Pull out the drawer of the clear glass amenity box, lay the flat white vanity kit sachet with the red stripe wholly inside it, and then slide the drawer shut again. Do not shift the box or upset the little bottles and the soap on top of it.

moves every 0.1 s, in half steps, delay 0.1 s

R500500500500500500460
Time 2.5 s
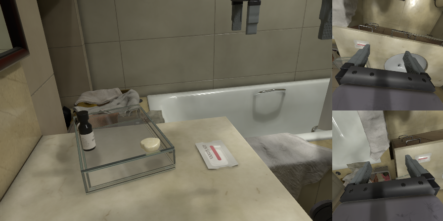C524 R556524444499600500513500401094e613483486 L565517339500600499513499401094e614475288

R493508486500510500460
R484520465500524500460
R474534439500540500500
R467544422500554500500
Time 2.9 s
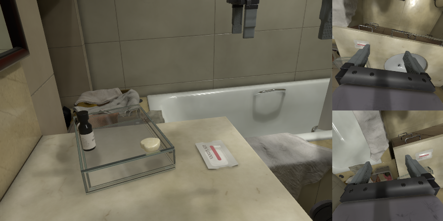C524 R552528437499600500496500400090e609481481 L565517339500600499513499401094e614475288

R463550412500560500460
R459550408500562500471e449490421
R458552406500564500500e451494413
R458552406500566500500e451508415
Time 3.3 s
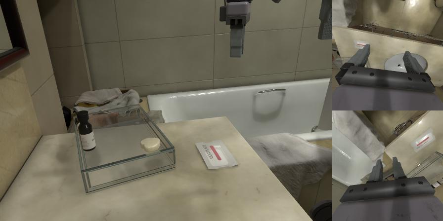C524 R544539417500600501452501412030e598480464 L565517339500600499513499401094e614475288

R458552406500566502500e449530419
R458552406500566502500
R458552406500564500500
R458552406498564500500
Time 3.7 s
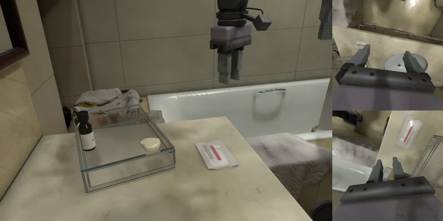C524 R535550397501600501417501445030e588487444 L565517339500600499513499401094e614475288

R461556416498558502500
R468562430500550502500
R477564449500536502500
R484566467500522502500
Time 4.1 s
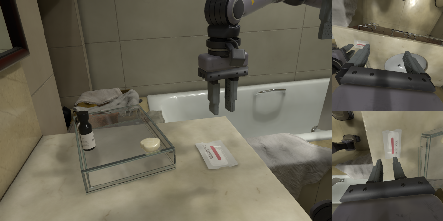C524 R528564381500600500402501479030e583498426 L565517339500600499513499401094e614475288

R491562484500512502500
R498556494
R498536500
hold
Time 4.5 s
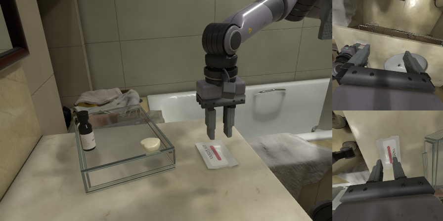C524 R527575379500600500401500484030e582505423 L565517339500600499513499401094e614475288

R500502500500500500500
hold
hold
R494510500
R486528497498498500500
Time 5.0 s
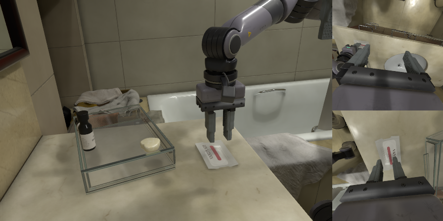C524 R526576379500600500401500484030e582506423 L565517339500600499513499401094e614475288

R486538497
R492536498
R498528500
R500522500
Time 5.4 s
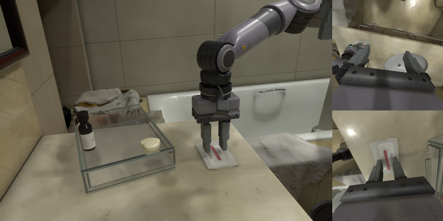C524 R524583379500600500401500483030e581512420 L565517339500600499513499401094e614475288

R500516500
hold
hold
hold
hold
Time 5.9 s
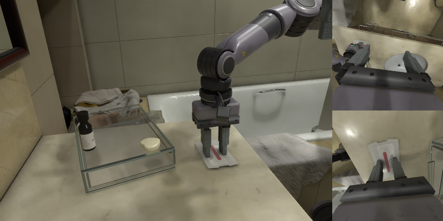C524 R524585379500600500401500483030e581513420 L565517339500600499513499401094e614475288

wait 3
R509500481500494498500
R516500465500488498500
R521500455500484500500
R521500453500484502500
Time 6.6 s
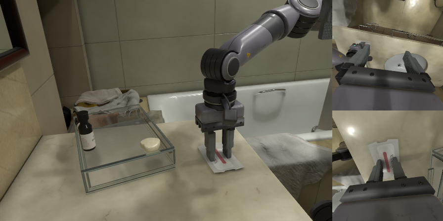C524 R527585373500600500403500476030e582514416 L565517339500600499513499401094e614475288

R521500453500484500500
R521500453500486500500
R520500459500488500500
R516498467500490500500
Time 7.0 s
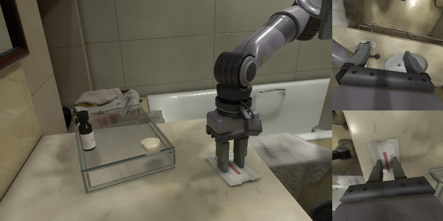C524 R532585363500600500406500466030e584515410 L565517339500600499513499401094e614475288

R509482481500494500500
R502464494
R498456500
R500462502
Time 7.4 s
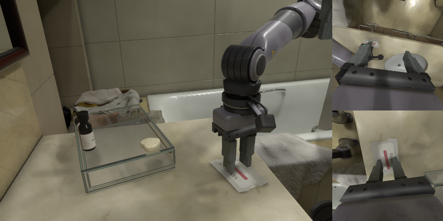C524 R533579360500600500407500463030e585511409 L565517339500600499513499401094e614475288

R500478500
hold
hold
hold
R487496523498500506484
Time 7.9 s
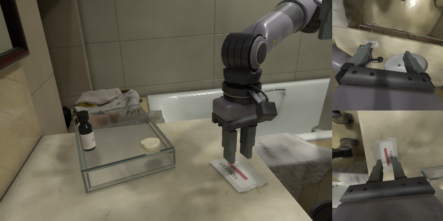C524 R533576360500600500407500463030e585510409 L565517339500600499513499401094e614475288

R471492548495500512500
R456486571491500517500
R449486581491500521500
R443484589491500525500
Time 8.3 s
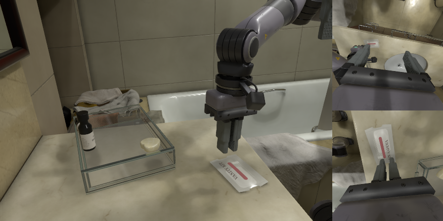C524 R526574372490599496408489463014e582503425 L565517339500600499513499401094e614475288

R443484591489500525500
R443482591489500523500
R441486590491500523500
R440496576491500523500
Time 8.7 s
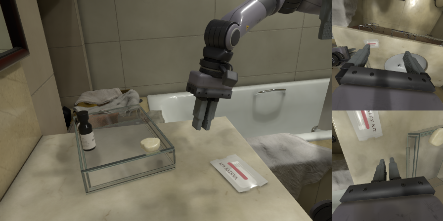C524 R514570392473595489411470465014e583500444 L565517339500600499513499401094e614475288

R443508555491500521500
R452518529495500514500
R462522508496500508500
R480516499498500504500
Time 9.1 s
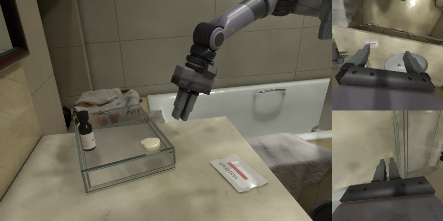C524 R502573402461591484416458466014e582505448 L565517339500600499513499401094e614475288

hold
hold
hold
R482510493
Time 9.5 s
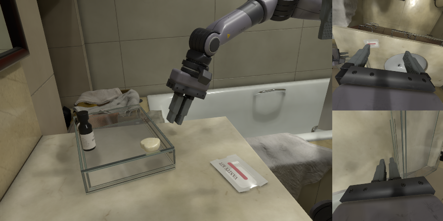C524 R501574402460590483416456467014e582506448 L565517339500600499513499401094e614475288

R465520486500500502500
R465524484
R469520488
R479514491
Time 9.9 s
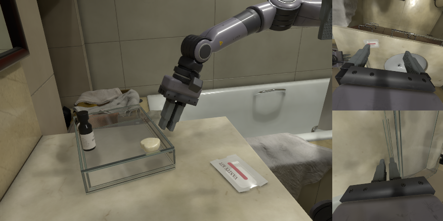C524 R494578399459590483417456467014e580514438 L565517339500600499513499401094e614475288

R488510495502500500500
R494506498
R494510498
R494516498
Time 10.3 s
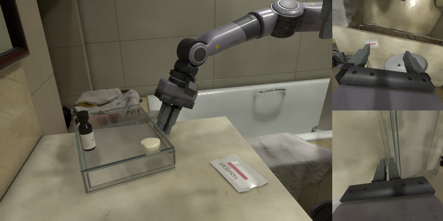C524 R493579398459590484417456466012e580516435 L565517339500600499513499401094e614475288

R496520498
R496520498
hold
R496520498
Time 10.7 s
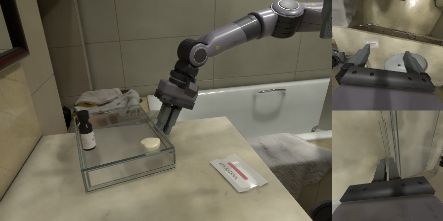C524 R493579398459590484417456466012e580517435 L565517339500600499513499401094e614475288

hold
R498522498
R504540500
R510556501
R512558503
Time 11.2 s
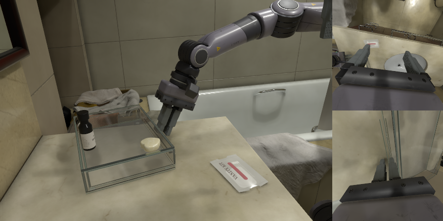C524 R493580398457589483418454467014e580516438 L566516339500600499513499401094e614475288

R512558503
R518558505
R525558509
R531558512e503504510
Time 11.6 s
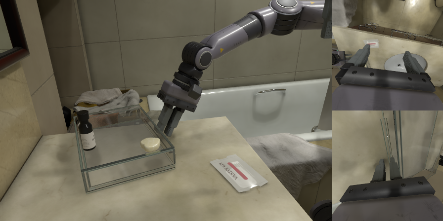C524 R493580399454587482419451468018e580515441 L566517339500600499513499401094e614475288

R537558516
R541556518
R539552518
R535550516507500484506e501516512
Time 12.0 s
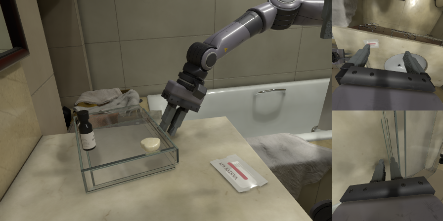C524 R496580400453586482420449468018e581511445 L565517339500600499513499401094e614475288

R529548512e500520506
Re498524500
hold
hold
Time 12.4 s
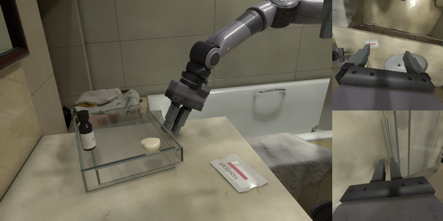C524 R498580400454587482419450468018e581511447 L565517339500600499513499401094e614475288

R521548511
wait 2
R510522505
R502496502
R502472500
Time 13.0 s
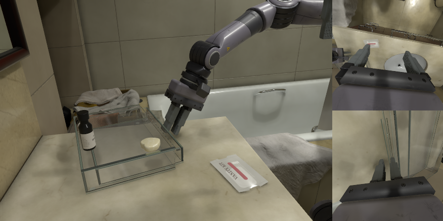C524 R498580400457589483418454467015e581512445 L565517339500600499513499401094e614475288

R500450500502500496500
R492448496
R482466493502500496500
R475494489502500494500
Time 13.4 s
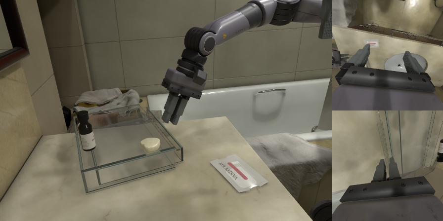C524 R497571400460590484416457466014e581509442 L565517339500600499513499401094e614475288

R475516489502500496500
R486530495502500496500
R494536498
R496532498
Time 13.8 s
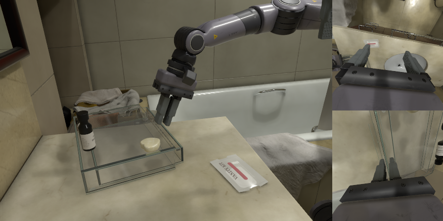C524 R493575398464592485415461466014e580517432 L565517339500600499513499401094e614475288

R496526498
R498516498
hold
hold
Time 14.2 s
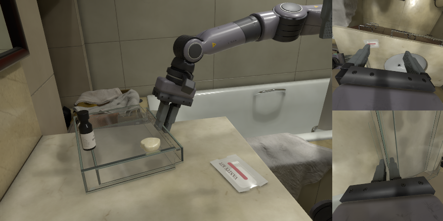C524 R493578398463592486415461466014e580519430 L565517339500600499513499401094e614475288

R506516502
R516518507
R527518510
R537518516
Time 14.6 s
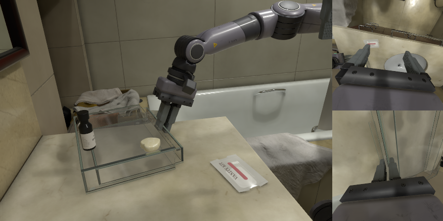C524 R494578399462591485415459466013e580515437 L565517339500600499513499401094e614475288

R545518519
R551518523
R553518523e511470549
R551518523
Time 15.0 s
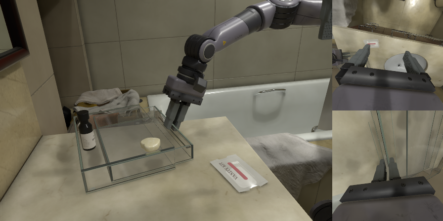C524 R501578402461591485416458466013e582509448 L565517339500600499513499401094e614475288

R543516520
R535516516
hold
R517516509
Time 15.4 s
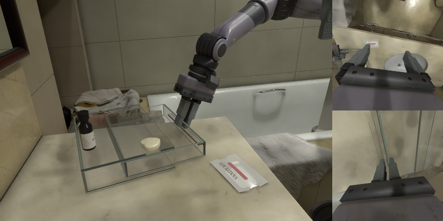C524 R507578404461591484416458466013e583505453 L565517339500600499513499401094e614475288

hold
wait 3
R517516509
R521516511
R527516514
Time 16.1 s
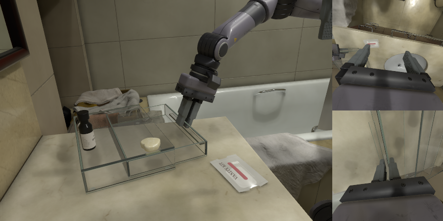C524 R507578404461591484416458466013e584505454 L565517339500600499513499401094e614475288

R531514514
R529514514e507502524
R523512513504500492500e503510516
R510510507509500481500e491520484
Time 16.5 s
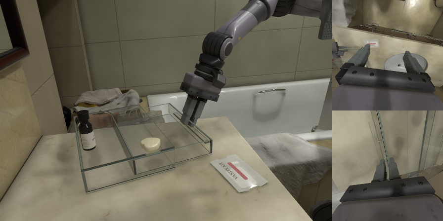C524 R511578405461591484416458466013e585504457 L565517339500600499513499401094e614475288

R500508504514500469500e481524447
R498508502516500465500
R500508502514500465500
R502508502512500471500
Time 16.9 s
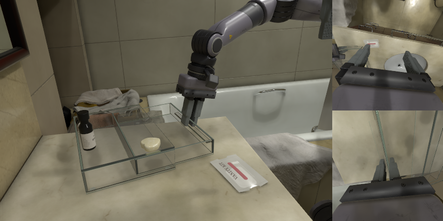C524 R511579406482598493409480463014e581510444 L565517339500600499513499401094e614475288

R500506502511500475500
R502506500509500479500
R504506500505500488500
R502508500
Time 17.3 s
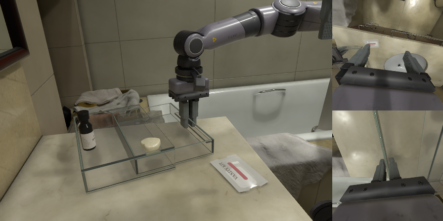C524 R511579406499600500407499463014e580518428 L565517339500600499513499401094e614475288

hold
hold
R500508500500500500486
hold
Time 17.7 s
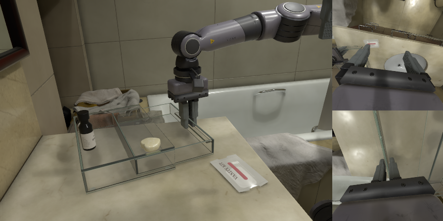C524 R511579406500600500407500463014e580518427 L565517339500600499513499401094e614475288

R502508500502500498500
R506510502502500496500
R512512505504500494500
R521512509504500492500
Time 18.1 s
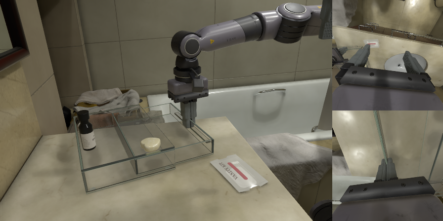C524 R512579406500600500407500463005e580518427 L565517339500600499513499401094e614475288

R529512512
R535512514505500490500
R535512514
R531512512
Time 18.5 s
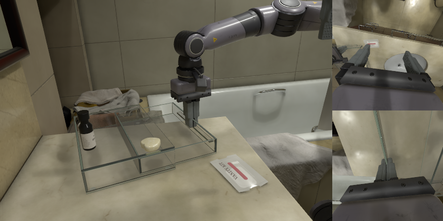C524 R514580407500600501407501463005e580514435 L565517339500600499513499401094e614475288

R527512510
R514510507502498494500
R506508504500498498500
R504508502
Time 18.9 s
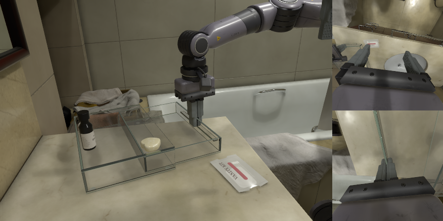C524 R516580408500600501407501463005e580513439 L565517339500600499513499401094e614475288

hold
hold
R504504502502498496540
R502502502502498498540
R502500502502498498540
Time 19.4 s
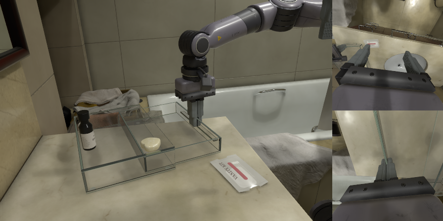C524 R516580408500600500407500463005e580512439 L565517339500600499513499401094e614475288

R500498500502498498540
R500496500500498498540
R498488500500498498540
R498464500500498498540
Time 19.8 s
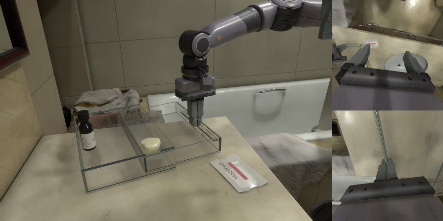C524 R516579408499600500407499463005e580512439 L565517339500600499513499401094e614475288

R502444494500500498540
R512448469500500500539
R524462438
R531480416
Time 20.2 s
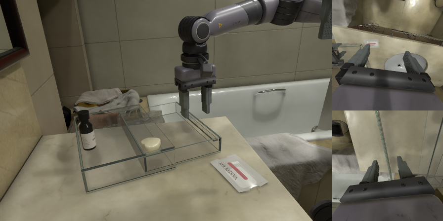C524 R518569403499600500407499463082e581506437 L565517339500600499513499401094e614475288

R534494404
R538502398
R538502396
R538502396
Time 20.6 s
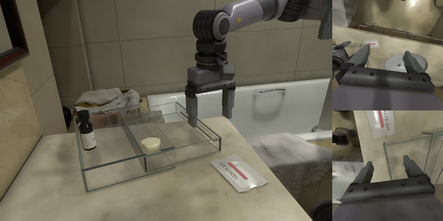C524 R525568382499600500407500463084e581506425 L565517339500600499513499401094e614475288

R536506402
R529524420
R519544443500502500500
R510554469
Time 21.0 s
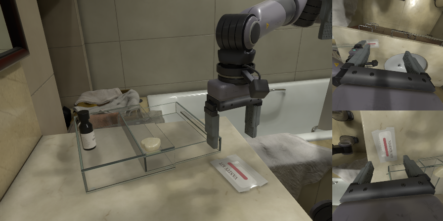C524 R532571363500600500407500463084e584510412 L565517339500600499513499401094e614475288

R503550490
R500532500
hold
R498500500
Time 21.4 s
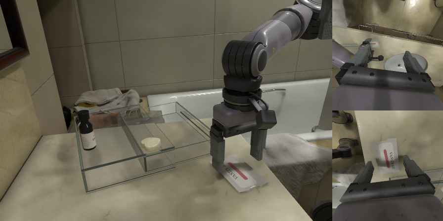C524 R533580360500600500407500464084e584514410 L565517339500600499513499401094e614475288

hold
hold
R502512500
R504524502500498498500
R502526502
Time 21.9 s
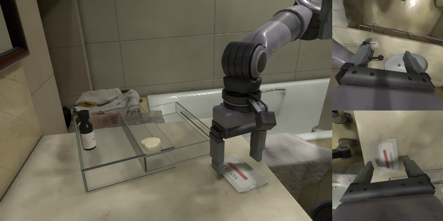C524 R533581360500600500407500463084e584516410 L565517339500600499513499401094e614475288

R500520500
R500516500
R502514500
R500508500
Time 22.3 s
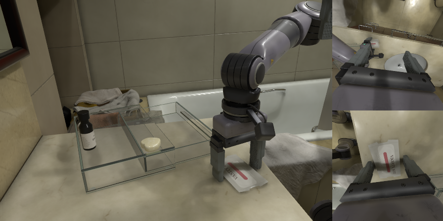C524 R533586360500600500407500463084e584518410 L565517339500600499513499401094e614475288

hold
hold
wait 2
R502506500500500498482
hold
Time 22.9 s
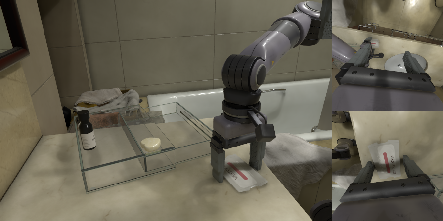C524 R533586360500600500407500463084e584518410 L565517339500600499513499401094e614475288

hold
hold
R502506500500500498500
R504506502500500498497
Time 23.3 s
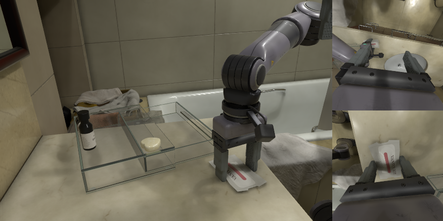C524 R533586360499600500407499463066e584518410 L565517339500600499513499401094e614475288

R504502500
R504480502e502482498 Le502500500
R502456500
R500438500
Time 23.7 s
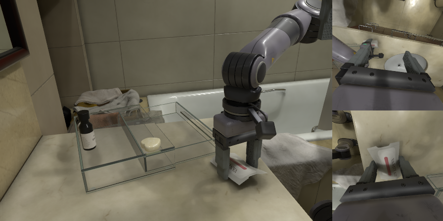C524 R533581360500600500407500463063e584514410 L565517339500600499513499401094e614475288

R500436502
R496436506500500500503
R491440511
R477454525498500504500
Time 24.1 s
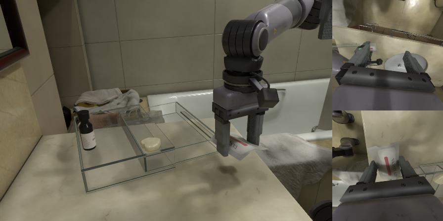C524 R532568362500600500407500463063e584507412 L565517339500600499513499401094e614475288

R462472542496500506500
R455488555496500508503
R453498555496500508497
R453500557497500510500
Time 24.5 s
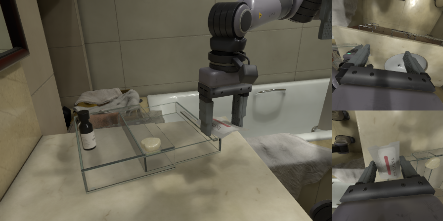C524 R524564372494600497407493463063e583505419 L565517339500600499513499401094e614475288

R453500557497500510500
R453500557496498508500
R453502555496500508500
R453502555497500510500
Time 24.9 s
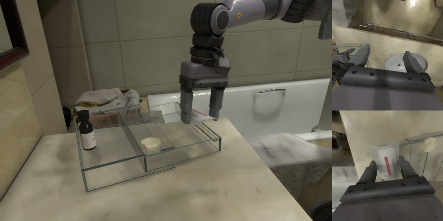C524 R513564384487599495408486463063e581506426 L565517339500600499513499401094e614475288

R453500557497500510503
R453500555496500508500
R453502553496500508500
R463510544496500508500
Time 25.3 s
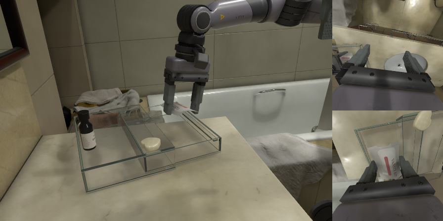C524 R503564397481598492409479463066e581510429 L565517339500600499513499401094e614475288

R472514534498500506500
R485510517498500504497
R496504502
R500500500500500500509
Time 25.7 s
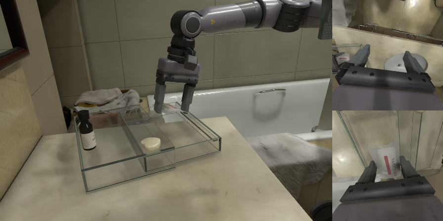C524 R500566401478597490410476463066e580512430 L565517339500600499513499401094e614475288

R500500500
hold
hold
hold
hold
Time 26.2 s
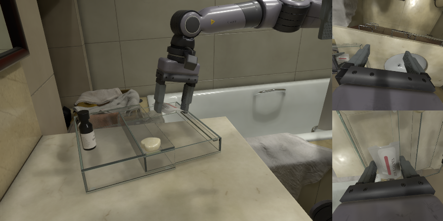C524 R500566401478597491410476463065e580512429 L565517339500600499513499401094e614475288

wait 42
R500522500
R500546500
R500552500
R500542500
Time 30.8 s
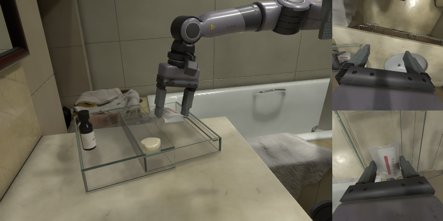C524 R500572401478597490410476463065e580516429 L565517339500600499513499401094e614475288

R500534498
R500530500
R500518500
hold
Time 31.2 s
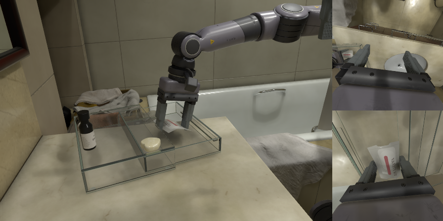C524 R500580401478597491410476463065e580519428 L565517339500600499513499401094e614475288

hold
hold
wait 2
R500500500500500502508
hold
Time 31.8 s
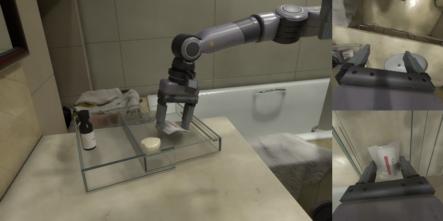C524 R500580401478597491410476463065e580519429 L565517339500600499513499401094e614475288

hold
hold
hold
hold
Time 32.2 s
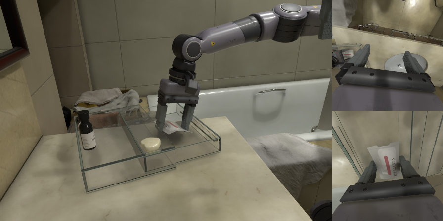C524 R500580401477597491410475463073e580519429 L565517339500600499513499401094e614475288

R500488500
R502464500
R502446500502502500500
R500444500
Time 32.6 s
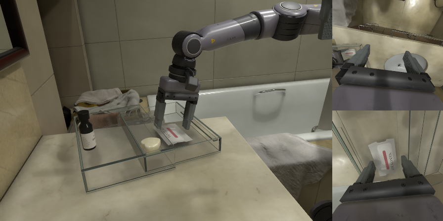C524 R500575401477597491410475463073e580515431 L565517339500600499513499401094e614475288

R500458498
R500478500
hold
hold
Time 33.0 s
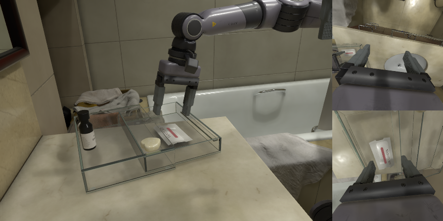C524 R500567401477597492410476464073e580512430 L565517339500600499513499401094e614475288

R512500507498500502460
R529500514498500506460e503458584
R541498520496500506460e513452593
R553498521494500508500
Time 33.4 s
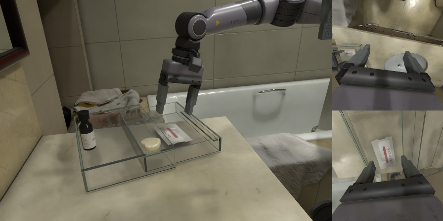C524 R504567403474596491411473464073e582505444 L565517339500600499513499401094e614475288

R562498526494500508500
R570498528495498510467
R574502528495498510500
R557518521495498510500
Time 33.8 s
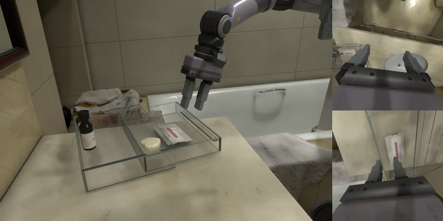C524 R517567409467593487414464465033e589497464 L565517339500600499513499401094e614475288

R533538510496500508500
R510550499496500506500e501526516
R496552496496500506500e492536504
R486540495
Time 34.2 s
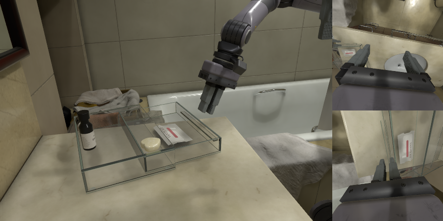C524 R523575411461591484416457466014e591502469 L565517339500600499513499401094e614475288

R484528493
R486518493
R490514497
R486510495
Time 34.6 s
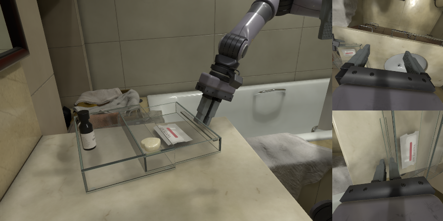C524 R520580410460590483417456466013e589504467 L565517339500600499513499401094e614475288

R475512489
R459514484
R449516479
R442518475
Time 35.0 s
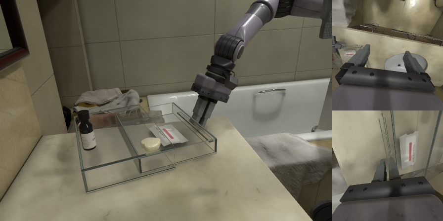C524 R515580407459590483417456466013e586507462 L565517339500600499513499401094e614475288

R438520474
R438522474
R440526475
R451528477
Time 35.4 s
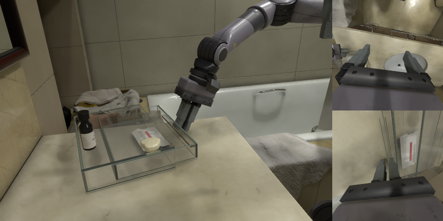C524 R502580403459590483417456467013e582513449 L565517339500600499513499401094e614475288

R459530480
R469530484
R479530487
R487532491
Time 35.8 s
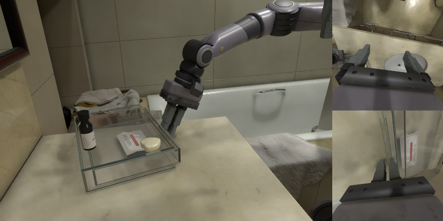C524 R495580400458589483417455467014e580518440 L566517339500600499513499401094e614475288

R492532492
hold
hold
hold
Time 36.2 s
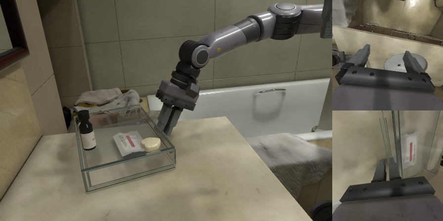C524 R493580399458589483417455467014e580519438 L566516339500600499513499401094e614475288

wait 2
R502524498
R504516498
R504508498
R506498500
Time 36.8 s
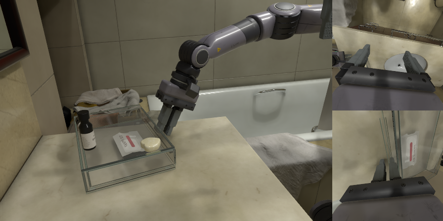C524 R493580399458589483417455467014e580518439 L565517339500600499513499401094e614475288

R514482503
R527464508
R537452516502500496500
R543450518504498492500
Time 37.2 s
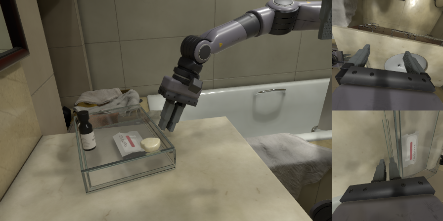C524 R497575400460590484417456466014e581511446 L565517339500600499513499401094e614475288

R539458516503498490500
R531468514504500492500
R516482507
hold
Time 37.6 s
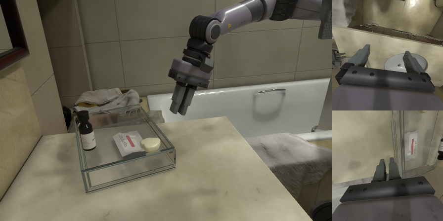C524 R505567403465592486414462465014e583505452 L565517339500600499513499401094e614475288

hold
R500502500
hold
R508488504502500494540
R523466511505500488540
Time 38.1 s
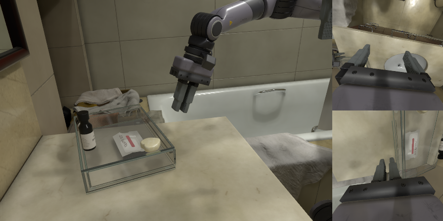C524 R505566403466593486414463465014e583505452 L565517339500600499513499401094e614475288

R537444516507500482540
R545434519509500475540e510458495
R543436518511500475540
R537448514509500479540
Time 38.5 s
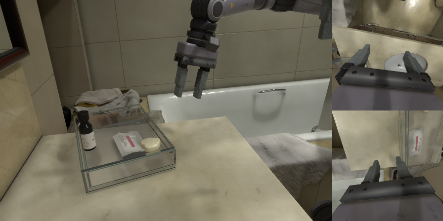C524 R513554407480597491410478463061e585497451 L565517339500600499513499401094e614475288

R525468511505500488500
R510486505
hold
hold
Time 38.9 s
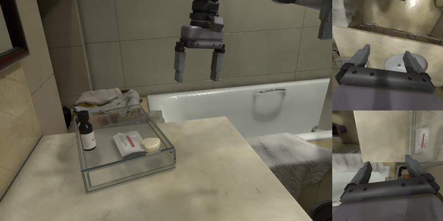C524 R517548409487599494408486463094e585495451 L565517339500600499513499401094e614475288

hold
hold
hold
R500500500500500498500
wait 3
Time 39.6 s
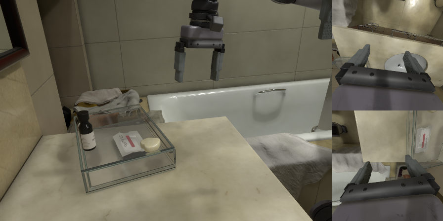C524 R518548409488599494408487463094e585495450 L565517339500600499513499401094e614475288

hold
hold
hold
hold
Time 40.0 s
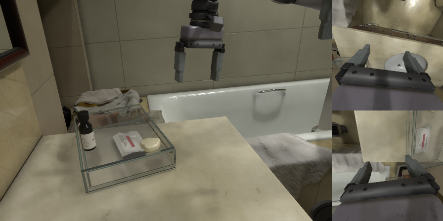C524 R518548409488599494408487463094e585495450 L565517339500600499513499401094e614475288

hold
hold
hold
hold
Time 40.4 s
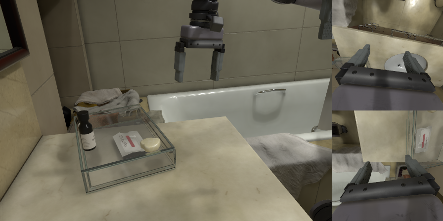C524 R518548409488599494408487463094e585495450 L565517339500600499513499401094e614475288

done
